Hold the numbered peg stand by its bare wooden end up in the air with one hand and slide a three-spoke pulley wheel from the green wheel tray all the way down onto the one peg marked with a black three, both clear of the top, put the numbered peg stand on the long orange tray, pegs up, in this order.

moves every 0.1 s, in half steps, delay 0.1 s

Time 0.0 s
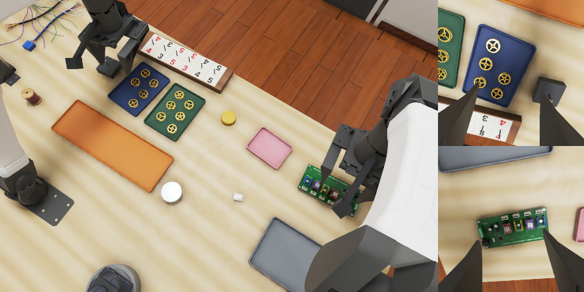C568 R563646283498600500416498554075 L439650360502600499415502552075

hold
L514504513504500499500
L535508531511498498497
L566510550517496495500
L600510568524494492497
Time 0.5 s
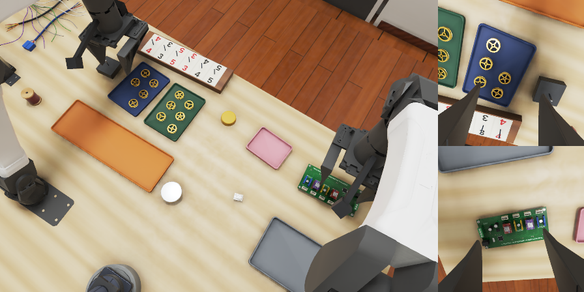C568 R563646283498600500416498554075 L440650360502600500415502552072

L625512577528494489500
L636512581531494487500
L633510576530492489500
L626510569526490492497
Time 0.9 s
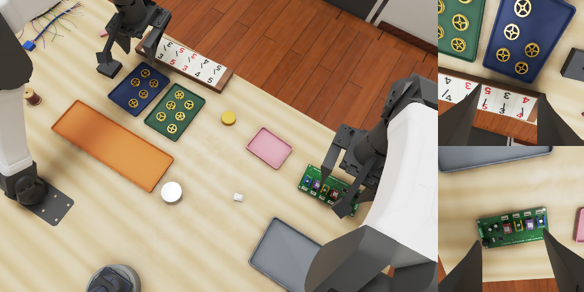C568 R563646283498600500416498554075 L457650370509599511415502553069

L620518566525490494500
L618530568526490492500
L589532550521490494500
L546526524515492497500
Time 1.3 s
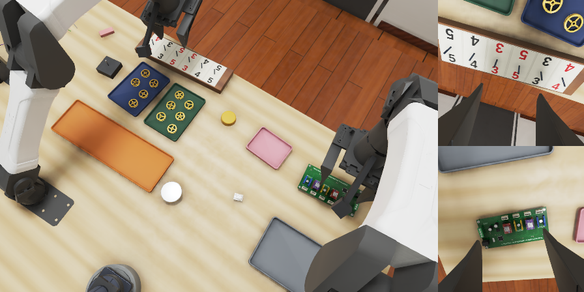C568 R563646283498600500416498554075 L477650381517595526414501551066

L515516509
L503506509
L501494508509494497500
hold
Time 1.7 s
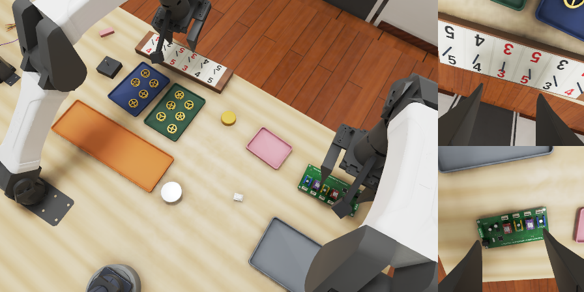C568 R563646283498600500416498554075 L480655381515595527413500550066

hold
hold
L504468511511498494497
L504480513513502496497
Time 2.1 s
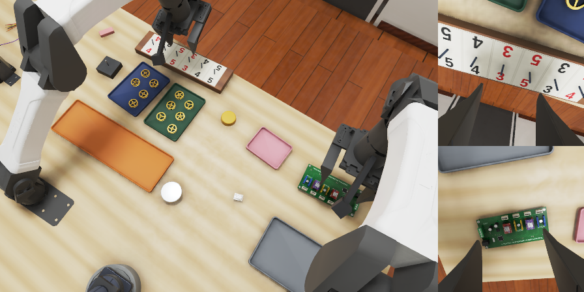C568 R563646283498600500416498554075 L480656381515595527413500549065

L504494513514506498500
L500510512516510501500
L500518514518512501497
L502514514520512502500
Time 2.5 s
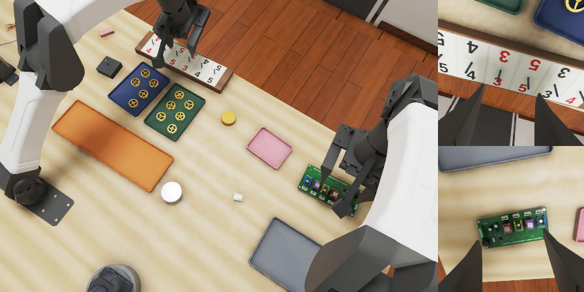C568 R563646283498600500416498554075 L479660381514595527414498551060

L507502517
L513484521521508496500
L515470519
hold
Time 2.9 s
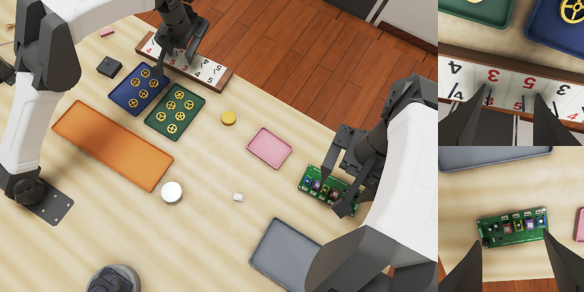C568 R563646283498600500416498554075 L478667381512595528416495554060

L512464514
hold
hold
hold
L505468507511504496476
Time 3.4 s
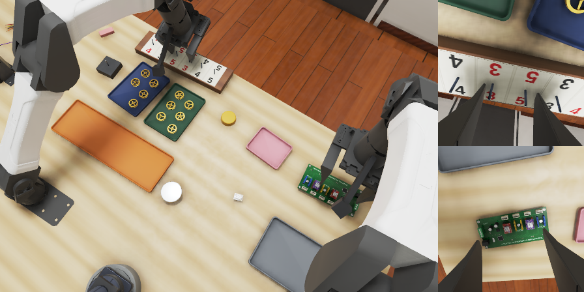C568 R563646283498600500416498554075 L479666382513594530416495554060

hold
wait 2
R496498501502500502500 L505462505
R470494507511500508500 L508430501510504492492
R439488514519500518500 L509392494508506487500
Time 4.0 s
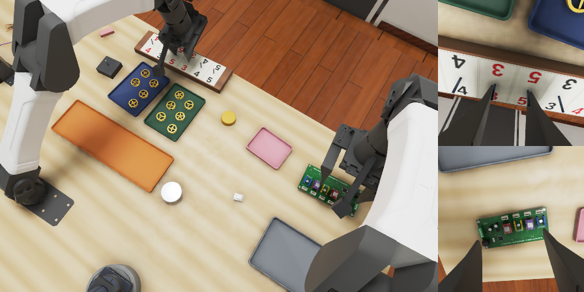C568 R563646283498600500416498554075 L479666382514594531416495554042

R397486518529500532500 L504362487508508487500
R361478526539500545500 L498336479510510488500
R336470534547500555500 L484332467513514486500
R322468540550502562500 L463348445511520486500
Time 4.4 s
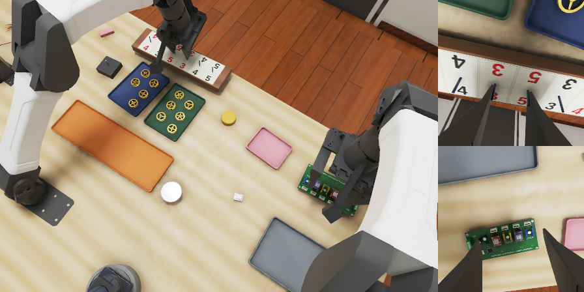C568 R554647283487599504416487553075 L478661382514594530416495555043

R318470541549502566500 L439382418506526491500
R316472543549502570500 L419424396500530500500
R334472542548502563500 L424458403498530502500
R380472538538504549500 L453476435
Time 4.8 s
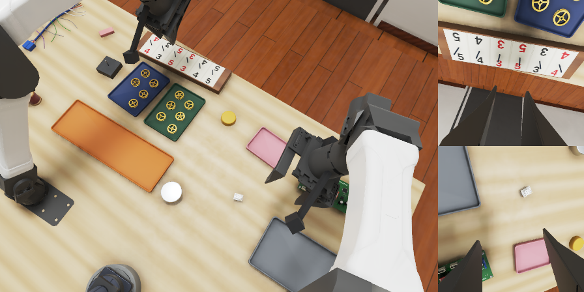C568 R529646284461590520423456547075 L470641373520592534420495560034

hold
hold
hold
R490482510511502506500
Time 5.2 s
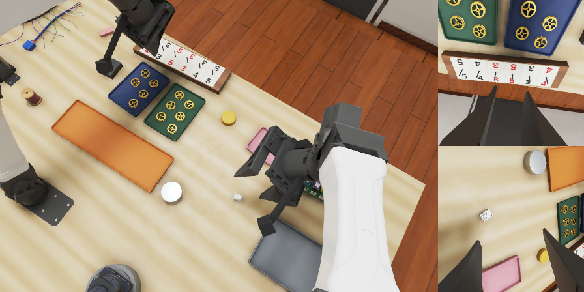C568 R516644288446578530433438541075 L463639365520593530425494566034

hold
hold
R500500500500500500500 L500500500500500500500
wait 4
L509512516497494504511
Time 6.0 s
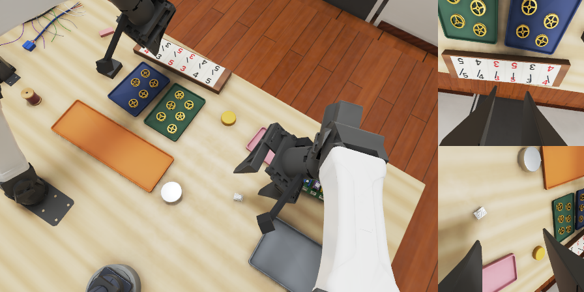C568 R516644289445577532434436540075 L463639366520593531425494566034

L520524536495486505528
L546540563495480507500
L563560582492474509504
L561580578490472512500
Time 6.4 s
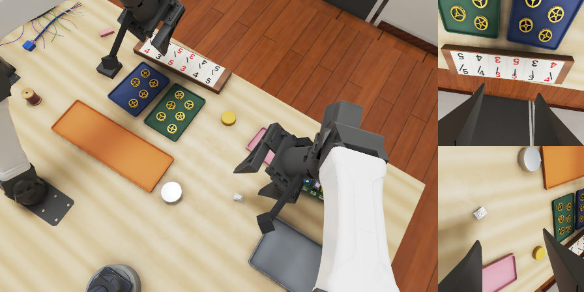C568 R516644289445577532434436540075 L466640370520593531424495564062

L546588563490472512500
L524570539495478507500
L505540519502484502500
L496512509504488499500
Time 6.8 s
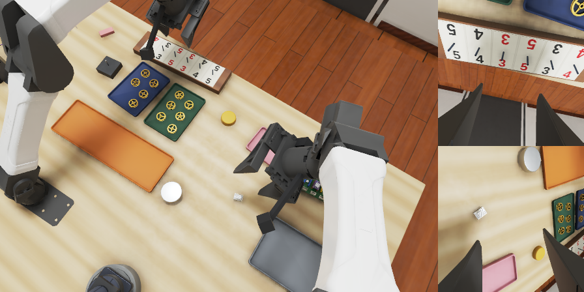C568 R516644289445577532434436540075 L478650382516594531418495557066

hold
hold
L501478516511494494500
hold
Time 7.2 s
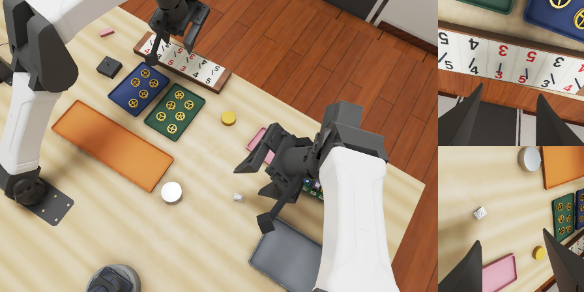C568 R516644289445577532434436540075 L477655381514595529416495555066

hold
L499490516509496495497
L501502518511496496496
L498520520
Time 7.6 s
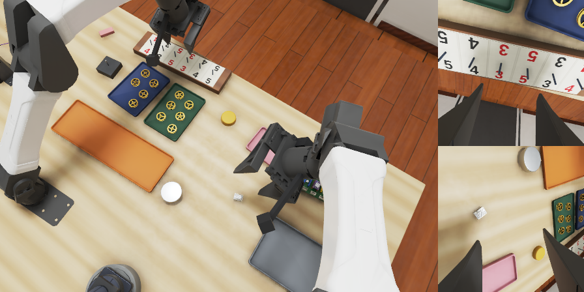C568 R516644289445577532434436540075 L478655382514594530416495554063

L498530520
L498524520
L502508525
L503490527
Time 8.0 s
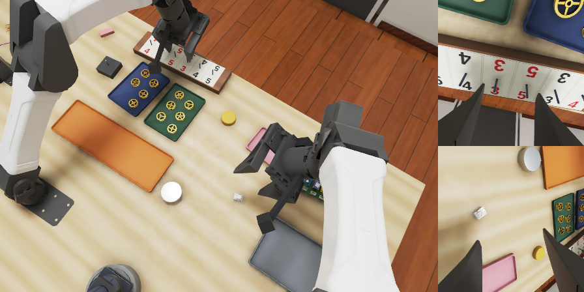C568 R516644289445577532434436540075 L477664381512595528416495554062

L505476527516496493497
hold
hold
hold
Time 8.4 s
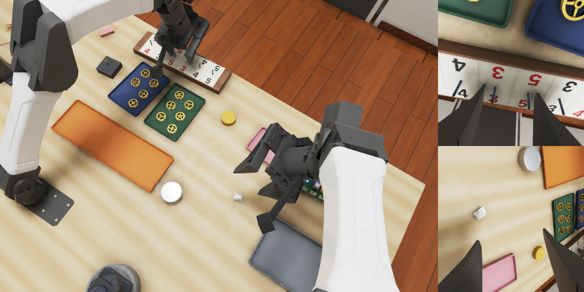C568 R516644289445577532434436540075 L477667382513595529416495554059

hold
L499468518511496494476
hold
hold
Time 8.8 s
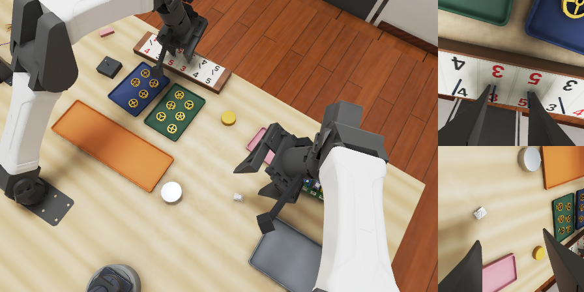C568 R516644289445577532434436540075 L477667382513594530416494554042

hold
hold
L499468516511496494490
hold
hold
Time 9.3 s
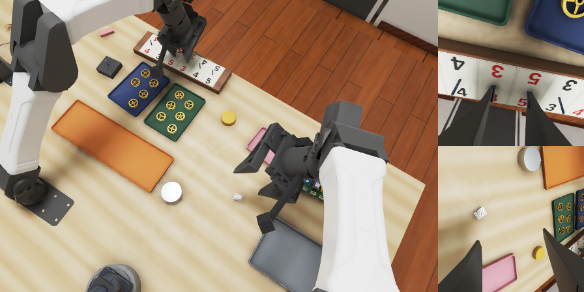C568 R516644289445577532434436540075 L478667382513594530416494554042

L504434511512498492500
L511402508512498490500
L509386506
L509376506
L507392507
hold
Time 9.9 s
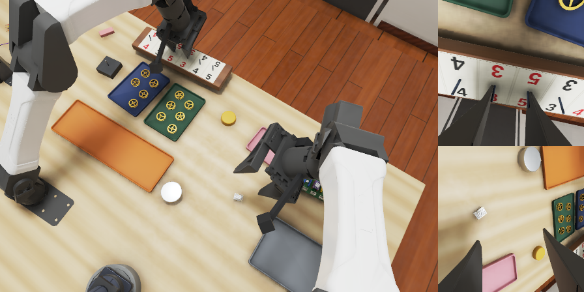C568 R516644289445577532434436540075 L479660383515594531416495554042

hold
hold
hold
hold
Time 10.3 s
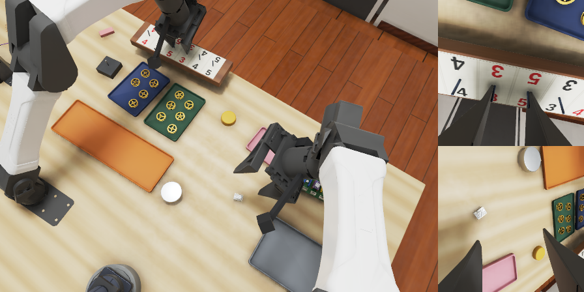C568 R516644289445577532434436540075 L478658382514594531416495554042

R475490504509500508500 L502438498510504490500
R448484507515500517500 L497432485510510488500
R411480509523498530500 L480414464510516488500
R379472509531498544500 L463396445510522488500
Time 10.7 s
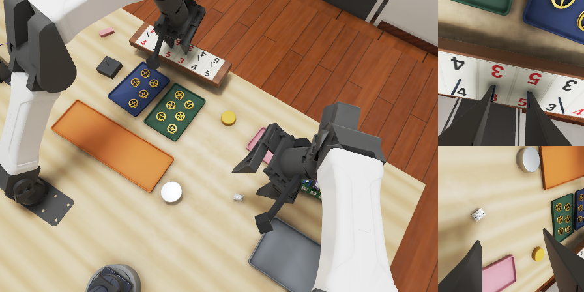C568 R513644289443576533436434540075 L477657380514594530417495555042

R359464518537498553500 L453382433513526486500
R349458524541500558500 L450380426513528484500
R346454530544500563500 L442396417513532486500
R348452534545500565500 L435418409510534488500
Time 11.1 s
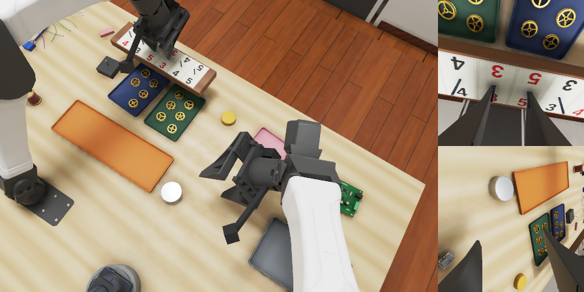C568 R494645287429559538450420532075 L467647370516595529422494562042

R351456541543504565500 L430444402508536489500
R358460546544508563500 L425462397506536491500
R366460547544508563500 L420470390503536494500
R377466543540508562500 L417474386501538496500
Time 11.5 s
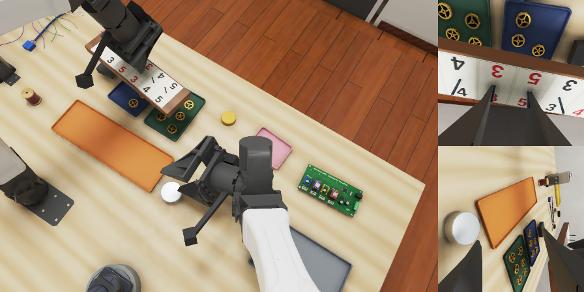C568 R472646289417535544471406519075 L453642354518595526430494571042

R401458541539510556500 L418476388499536496500
R428440542540510548500 L425478397499534496500
R459430537538512537500 L436484414498530498500
R481436529 L451488430498526498500
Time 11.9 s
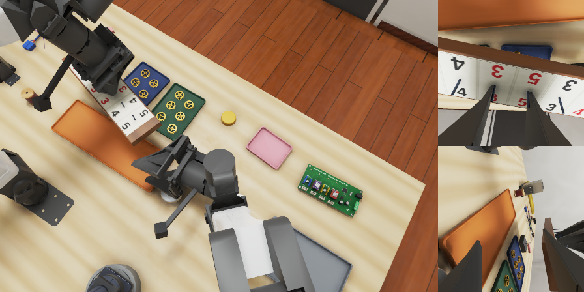C568 R456648293412512547492401509075 L440639339522595523440494580042

L472492452
hold
R496480513507504507500
hold
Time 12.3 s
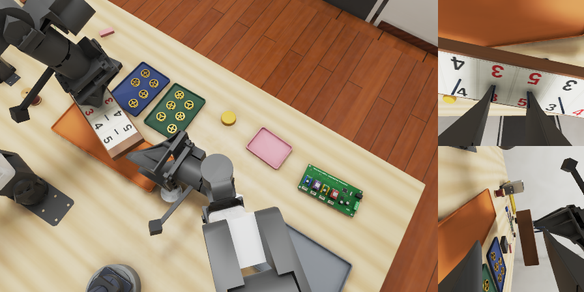C568 R455642295413500550499400499075 L435639334522595521446494584042

R496492511
hold
R494494513501502504492
R489490516503500505500
R482486523505498507489
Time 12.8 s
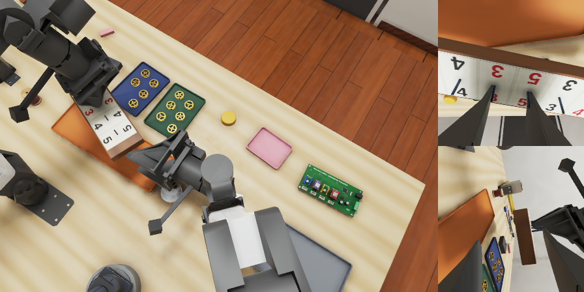C568 R455641295413500550500400499071 L435639334522595521446494584042

R472480530506496509500
R466476533508494512492
R462476530508494512500
R463478526508494512492
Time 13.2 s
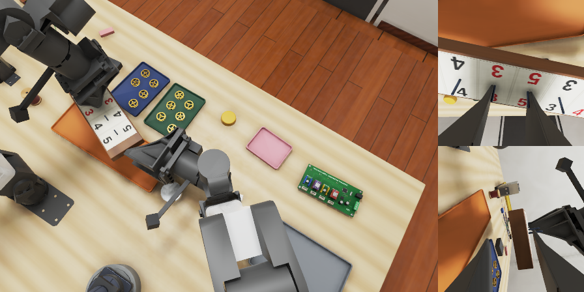C568 R453640298412497548502400497052 L435639333522595521446494584042

R470482521506494511500
R476486518
R483490515
hold
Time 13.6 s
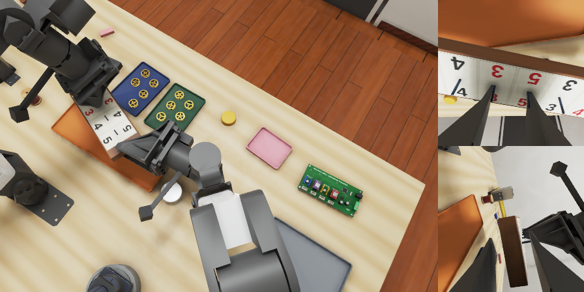C568 R449638300411492545506400494044 L435639333522595521447494584042

hold
hold
R493496507501500504460
R493496507501500504460
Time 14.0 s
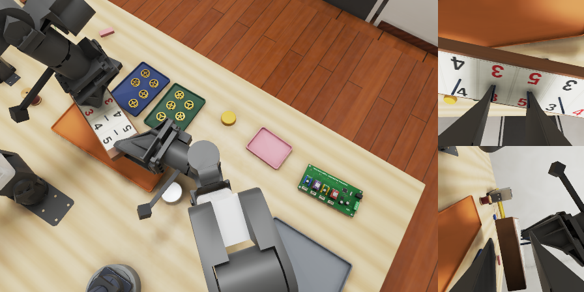C568 R448637301411492545506400494044 L435639333522595521447494584042

R493496507501500504460
R493496507503500505477
hold
hold
hold
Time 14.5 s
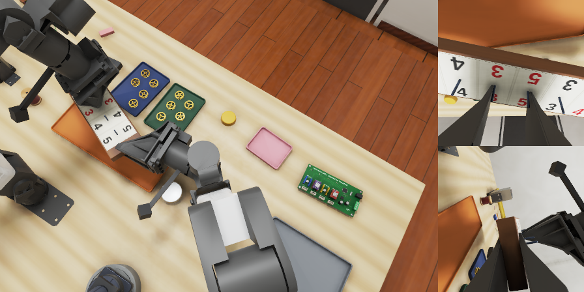C568 R448637301411492545507400494020 L435639333522595521447494584042

hold
R497472504513500506500 L503498494500504498500
R502454500523500508500 L504504501500502500516
R502450500525500508500
hold
L504504501
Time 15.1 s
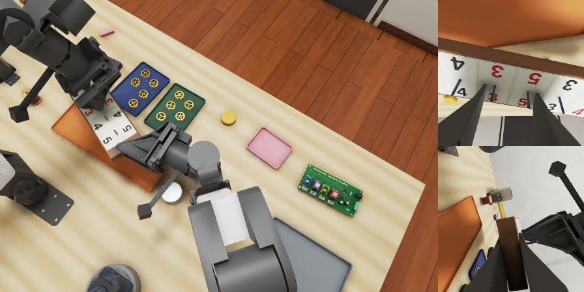C568 R448637301411492545506400494020 L435639333522595521447494584058

R500452498 L504500501
L508484503497500504500
L517466507497500508497
L550458515494506511500
L587462524493510515494
L613484528491514519500
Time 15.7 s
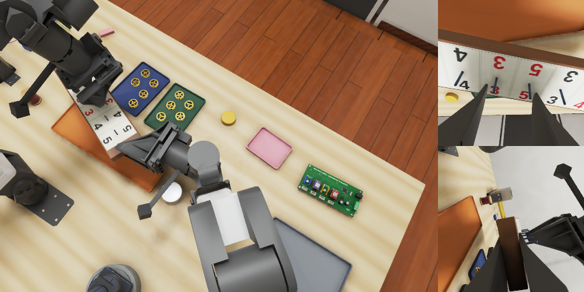C568 R448637301411492545506400494020 L438636335522596520447494585055

L625506530490516523495
L626520532489518527500
L624528534491520527500
L620544533491520527500
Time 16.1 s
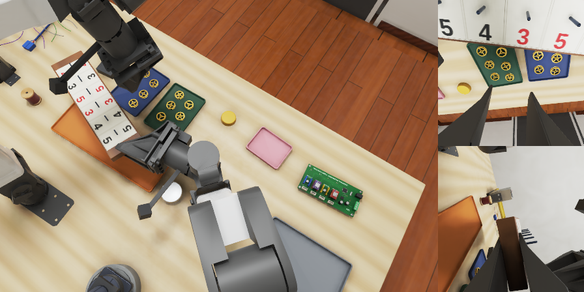C568 R448637301411492545506400494020 L458634341518597514457495590044

L607566529491518527496
L584600521492516525500
L560630517492514523500
L538644513495512519500
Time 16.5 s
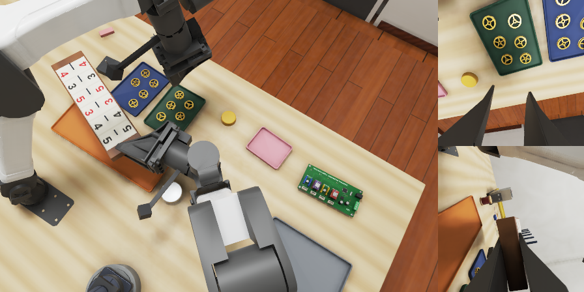C568 R448637301411492545506400494020 L479641347513599510465495593040

L530640513498510512500
L526624515
L519606509504508503497
L517578509506506501497
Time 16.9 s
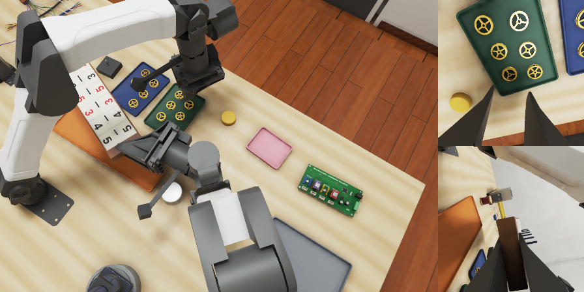C568 R448637301411492545506400494020 L482659347504600505468497595040

L515552509
hold
hold
L503526505504504503500
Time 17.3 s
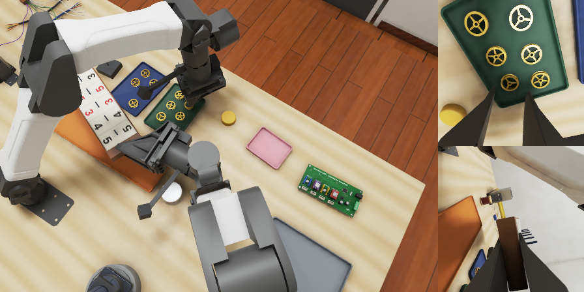C568 R448637301411492545506400494020 L484666348505600506469496595037

hold
hold
hold
hold
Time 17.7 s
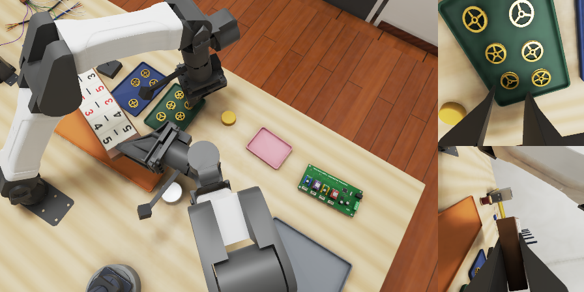C568 R448637301411492545506400494020 L484666348506600507469496595037

L504504501504502499500
L506492501507500493500
L506496499510498492500
L504502499510498492497
L508496499
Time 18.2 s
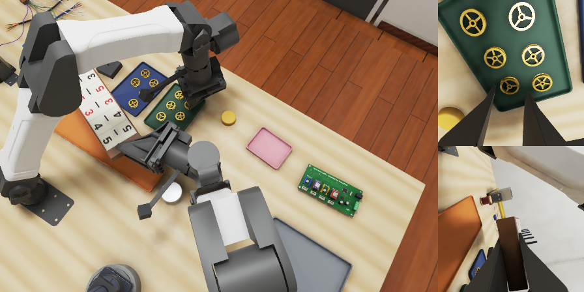C568 R448637301411492545506400494020 L483669347506600506469496595037

L513490504
hold
hold
L511476506510498490500
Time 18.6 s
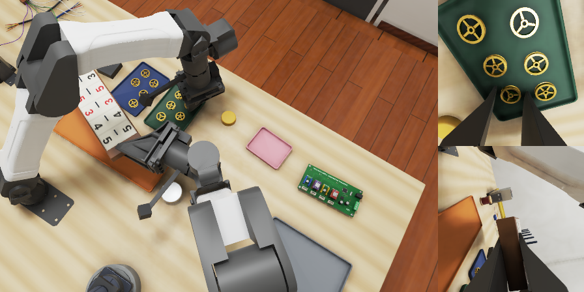C568 R448637301411492545506400494020 L483671347506600507469496595034

hold
hold
hold
hold
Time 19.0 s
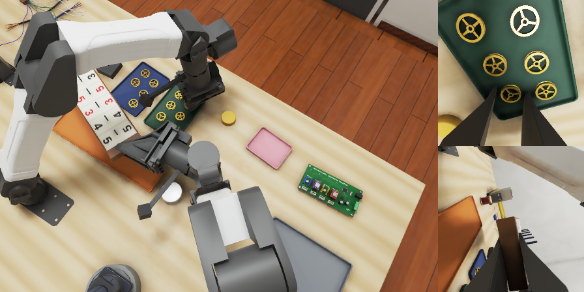C568 R448637301411492545506400494020 L484671347508599507469495595034

hold
L508476503507498493486
hold
hold
hold
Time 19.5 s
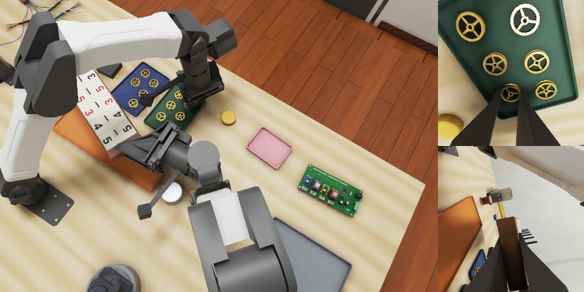C568 R448637301411492545506400494020 L484671347508599507469495595023

L508470503
L504444501507498493497
L498410500507498493497
L483374503509496494497
L466342508510494492497
L443322510512494492497
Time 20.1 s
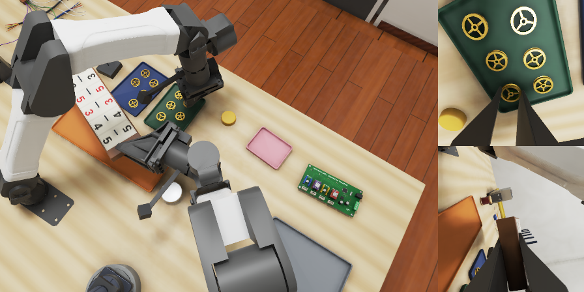C568 R448637301411492545506400494020 L483666347508599508468495595023

L422318506511494494497
L406324504511492498497
L396334500510492500497
L382354491508490501497
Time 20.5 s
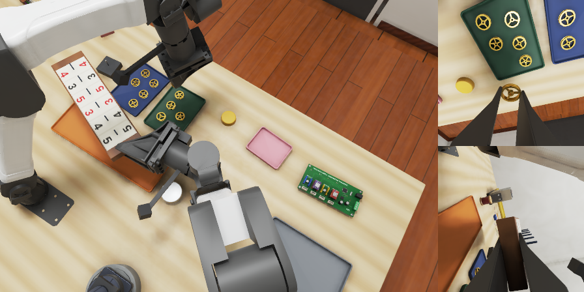C568 R448637301411492545506400494020 L476643348514598513465493593023

R502450500525500506500 L367376485508490499500
R515446507534500502500 L356406487509486495500
R532442514544500494500 L351438490508486491500
R549444521551500487500 L349472494508486491500
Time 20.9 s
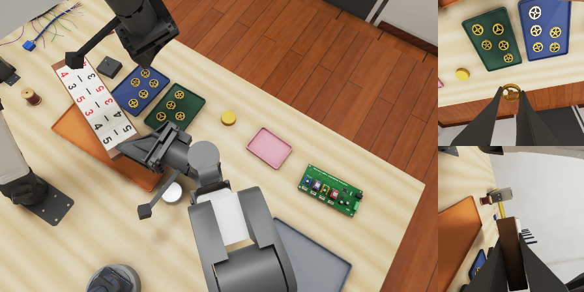C568 R449637301411492545506400493020 L460626348517597518458491590023

R564446530558502480500 L360496498508486491500
R558438529558500480500 L396510502510492490500
R545428522560498484500 L437516503510496490500
R523424510 L475512504
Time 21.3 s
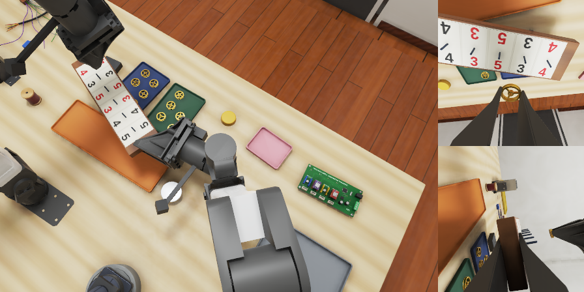C568 R458640305412497547496401486020 L437625346515597521449489585023

hold
R500430498 L509502508
hold
hold
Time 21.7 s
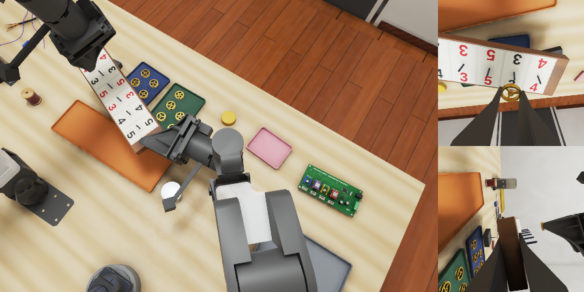C568 R460640306411497546493402480020 L435627346516596523449488585023

hold
L505506505504504491500
L505516509
L504526513504504489500
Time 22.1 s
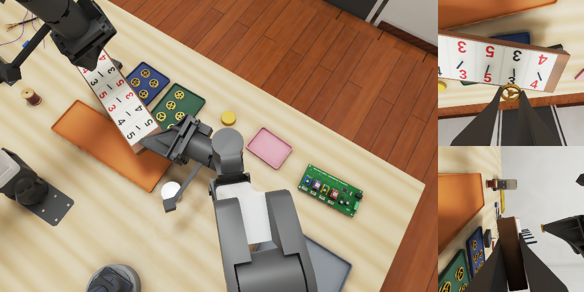C568 R460640306411497546492402480020 L436627346517596524449488585023

L505530515
L507526516506504487500
L510520514506504487500
hold
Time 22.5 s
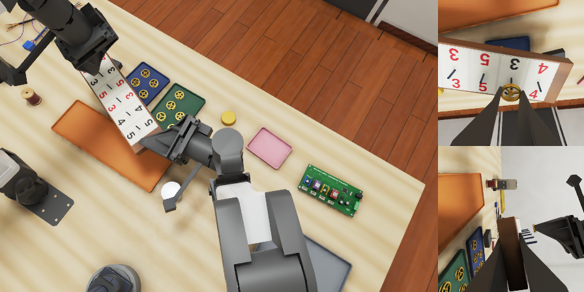C568 R460640306411497546492402480020 L435632347517596523449489585023

L510500510
hold
L507494505
hold
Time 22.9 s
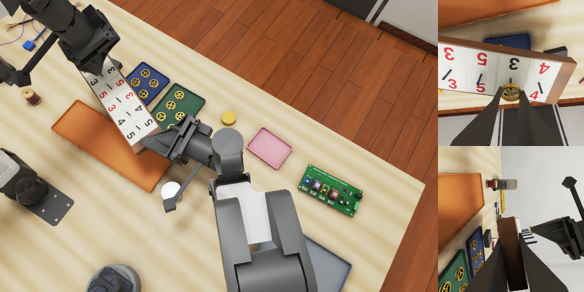C568 R460640306411497546492402480020 L436634349519595524449489585023

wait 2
R500430502525496506500
R500434500514496511500
hold
R500434500514496511500
hold
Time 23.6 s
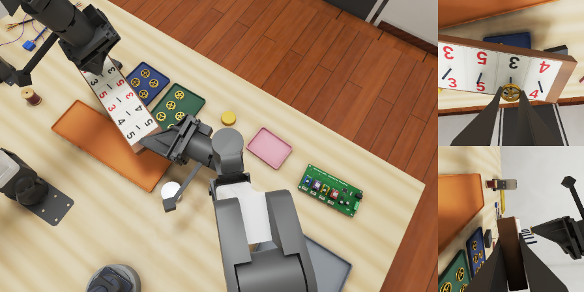C568 R460640306411497546494402482020 L436634349520595524449489586023

hold
hold
R500438502523496506500 L504506503498502498500
R500438502521496508500 L504518503496502501500
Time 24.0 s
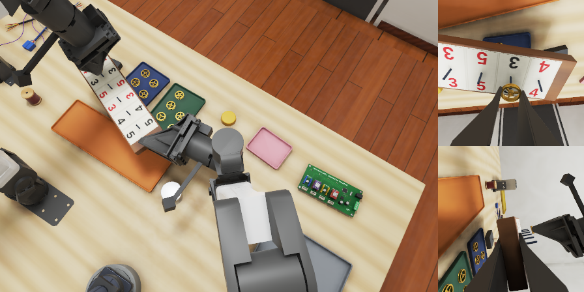C568 R460639306411497546495401485020 L436634349520595524449489586023

R500436502519496507500 L503520505
L505522505493502503500
R500436502521496508500
hold
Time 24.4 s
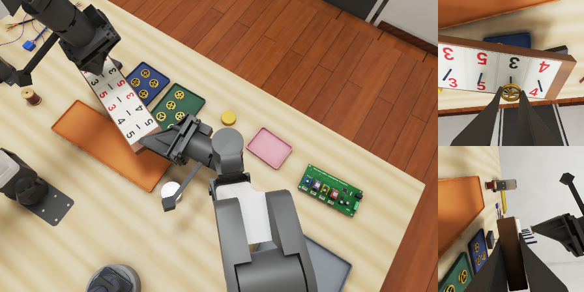C568 R460639305411497546496401487020 L436634349519595523449489586023

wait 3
L504514503
L504518503496502501500
L503520505
L505522505493502503500
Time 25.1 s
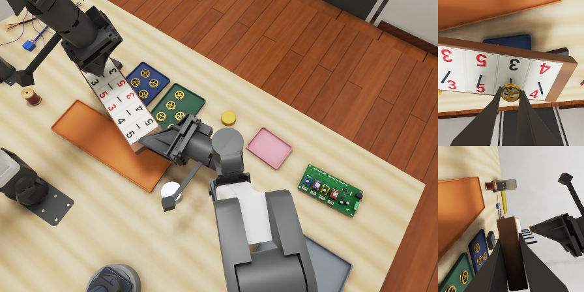C568 R460639305411497546497401488020 L436635349518596522450489586023

L505524505
hold
hold
hold
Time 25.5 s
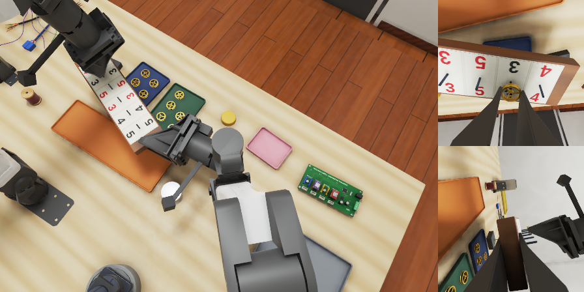C568 R460639305411498546497401488020 L436637349517596521450490586023

hold
R502444502536498500500
R501448504545498496500 L504514503
R501448504548498494500 L504518503496502501500
L503524505493502503497
L503532505491502505497
L503538507489502506500
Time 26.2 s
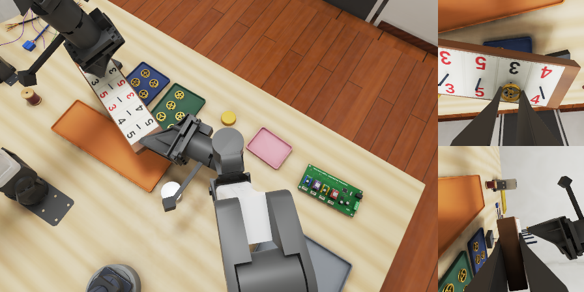C568 R460640306411498546495401484020 L436637349517596520450491586023

L503536507491502506500
L503530505491502505500
hold
hold
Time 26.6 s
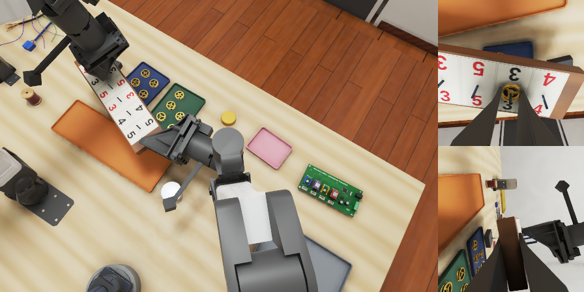C568 R460640306411498546493402482020 L437640349514598517450493586023

L501514504498500502497
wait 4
L501514504498500502513
hold
hold
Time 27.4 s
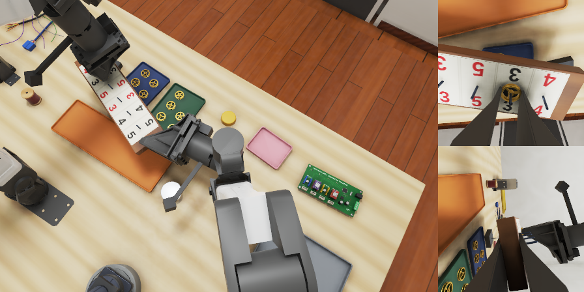C568 R460640306411498546493402482020 L437641349514598516450493586025

hold
L500494502498502500500
L494458497502502498500
L497432485505500497504
L504414468507498495500
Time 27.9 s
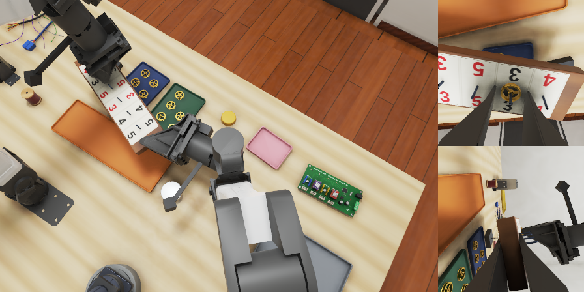C568 R460640306411498546493402482020 L436640349514598516450493586039

L522424447510494492522
L540454424510490488500
L546488421510490488500
L537522440508486489500
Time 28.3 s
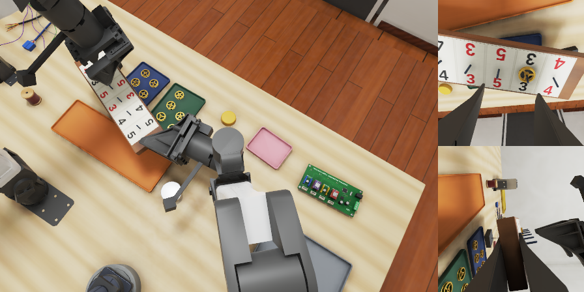C568 R460640306411498546493402482020 L442631343519596520451492587062

L522554469505486497500
L514566498502486500500
L514556515504490501500
L513538519
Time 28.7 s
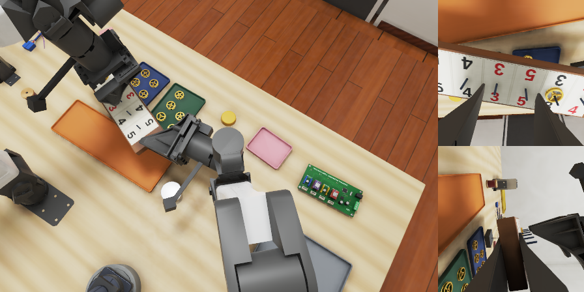C568 R460640306411498546493402482020 L444638336519596519448493585062

hold
hold
hold
L503516509
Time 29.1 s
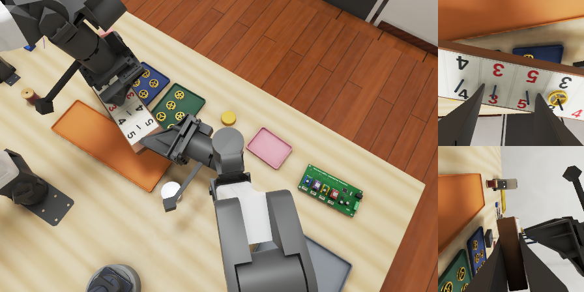C568 R460640306411498546493402482020 L445639337520596521447493585062

hold
L501516506501496504473
hold
hold
hold
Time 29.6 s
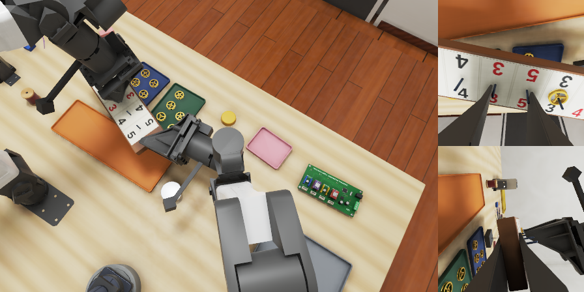C568 R460640306411498546493402482020 L446639337521596521447493585042

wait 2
R500466500518498501500 L503500507502498498490
R502488498506498501540 L505488505505498495500
R502492498504500501540 L507484505505500495500
R502492498504500501540
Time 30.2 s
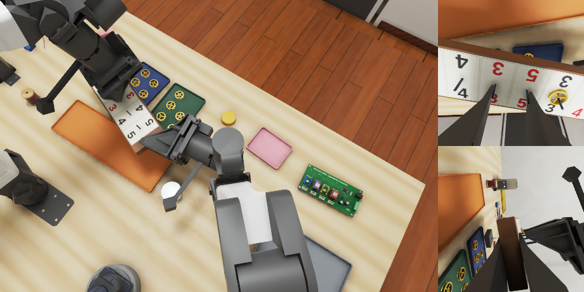C568 R460640306411498546493402482022 L446639337521596521447493585042

hold
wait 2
R505490495
R516486476508498499500
R533482453513496498500
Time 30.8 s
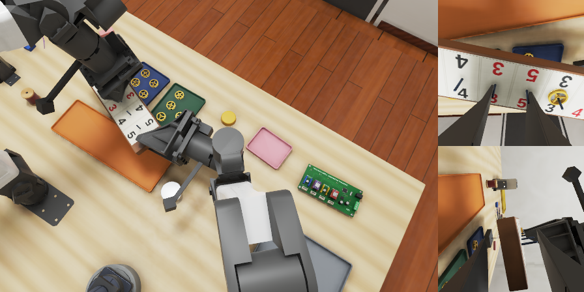C568 R460640306411498546494402483062 L446639337521596521447493585042

R552480426515496497500
R563474410 L504486503505498495500
R558470413519494497500 L488494488502490498500
R544472424 L469504468497480504500
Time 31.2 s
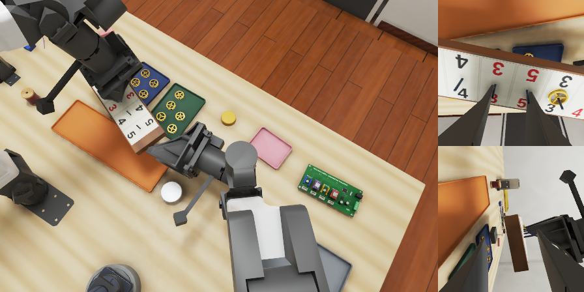C568 R467641298412499547492402484062 L446639337521596521447493585042

R526480446 L453518447493466507500
R513484462 L443530429490454508500
L450540428493448505500
R503486482 L462550437496446501500
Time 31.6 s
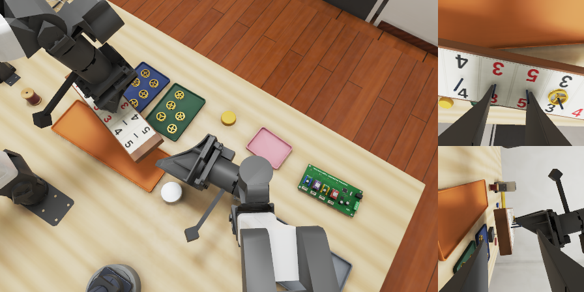C568 R471639291411498546492402482062 L441644331515597518438495578042

L474560453498452500500
L487566471501460496500
L498568487503468496500
L504560499505478497500
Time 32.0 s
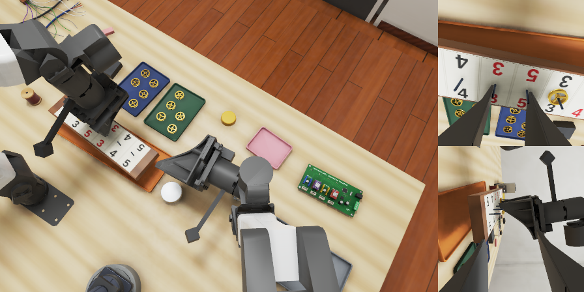C568 R471639291411498545492402482062 L434654321506599514424496565042

L511540506
hold
hold
L510506510507496497500
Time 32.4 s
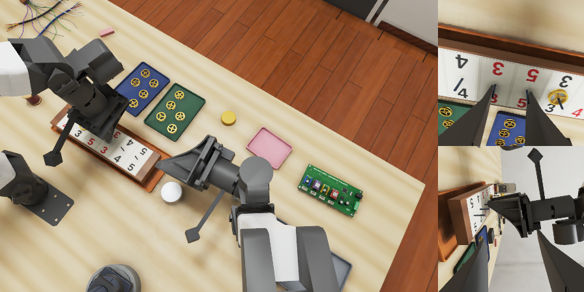C568 R471639291411498545492402482062 L434660320506599514420497559042

hold
hold
L503514505
L505522507
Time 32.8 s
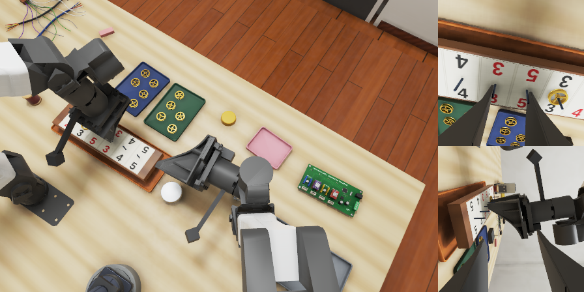C568 R471639291411498545492402482062 L435660321507599515419497559042

L505532507
L505536507
L507534507
L509528508506498499500
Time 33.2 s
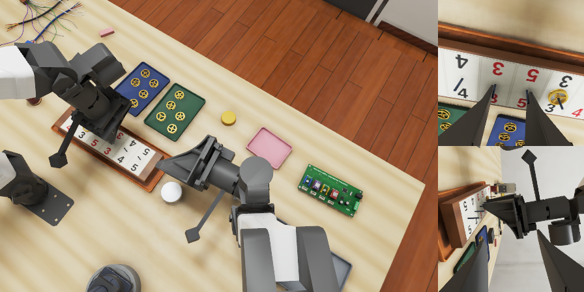C568 R471639291411498545492402482062 L434663320506599514419497559042

L508520510
hold
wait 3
L505506505504498499510
L502498502502498498520
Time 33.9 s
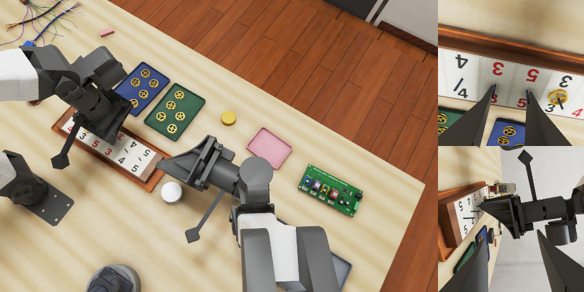C568 R471639291411498545492402482062 L434665321506599515419496559042

L500496500
L498492500
L498472500500500498500
L498446502
L498416502
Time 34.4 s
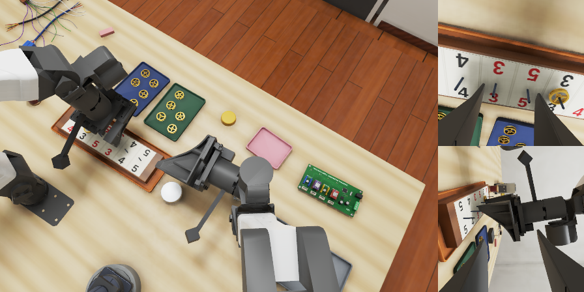C568 R471639291411498545492402482062 L435665321506599515419496559062

L502390502503500494500
L496378497503500496500
L486382489
L478408484495500507500
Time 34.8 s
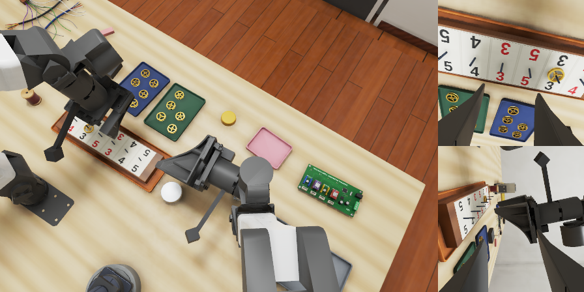C568 R471639291411498545492402482062 L437653322510598517419498558062

L476434484492500513500
hold
L480480486
hold
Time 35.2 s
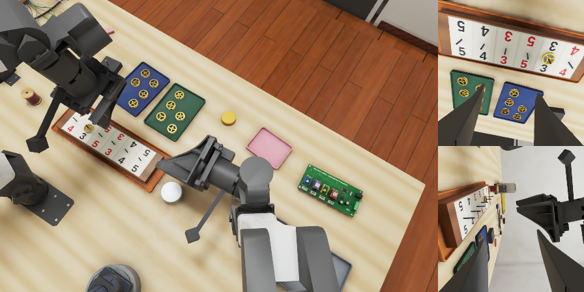C568 R471639291411498545492402482062 L436641322509598517419498559062

hold
hold
hold
L498494500497500504500
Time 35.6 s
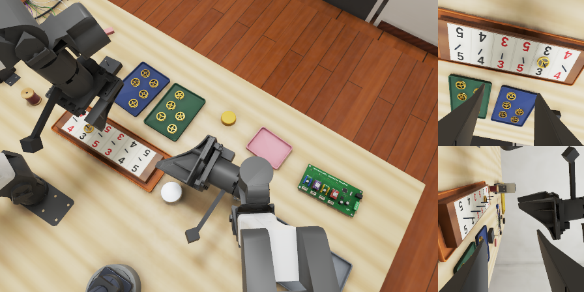C568 R471639291411498545492402482062 L434641321506599515419496559062

hold
hold
hold
hold
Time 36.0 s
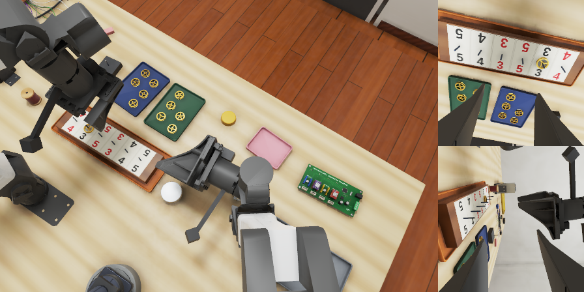C568 R471639291411498545492402482062 L434641320506599514419496559062

hold
hold
hold
hold
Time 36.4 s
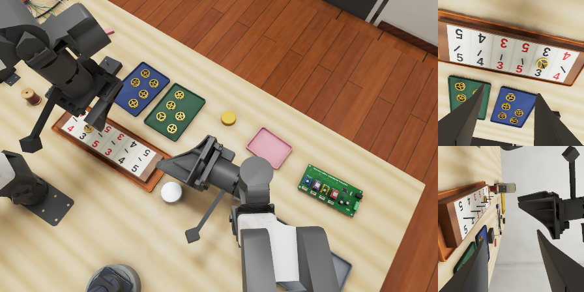C568 R471639291411498545492402482062 L434641320506599514419496559062

hold
hold
hold
hold
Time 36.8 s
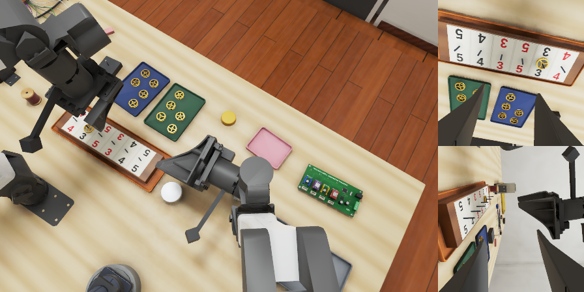C568 R471639291411498545492402482062 L434641320506599514419496559062

done
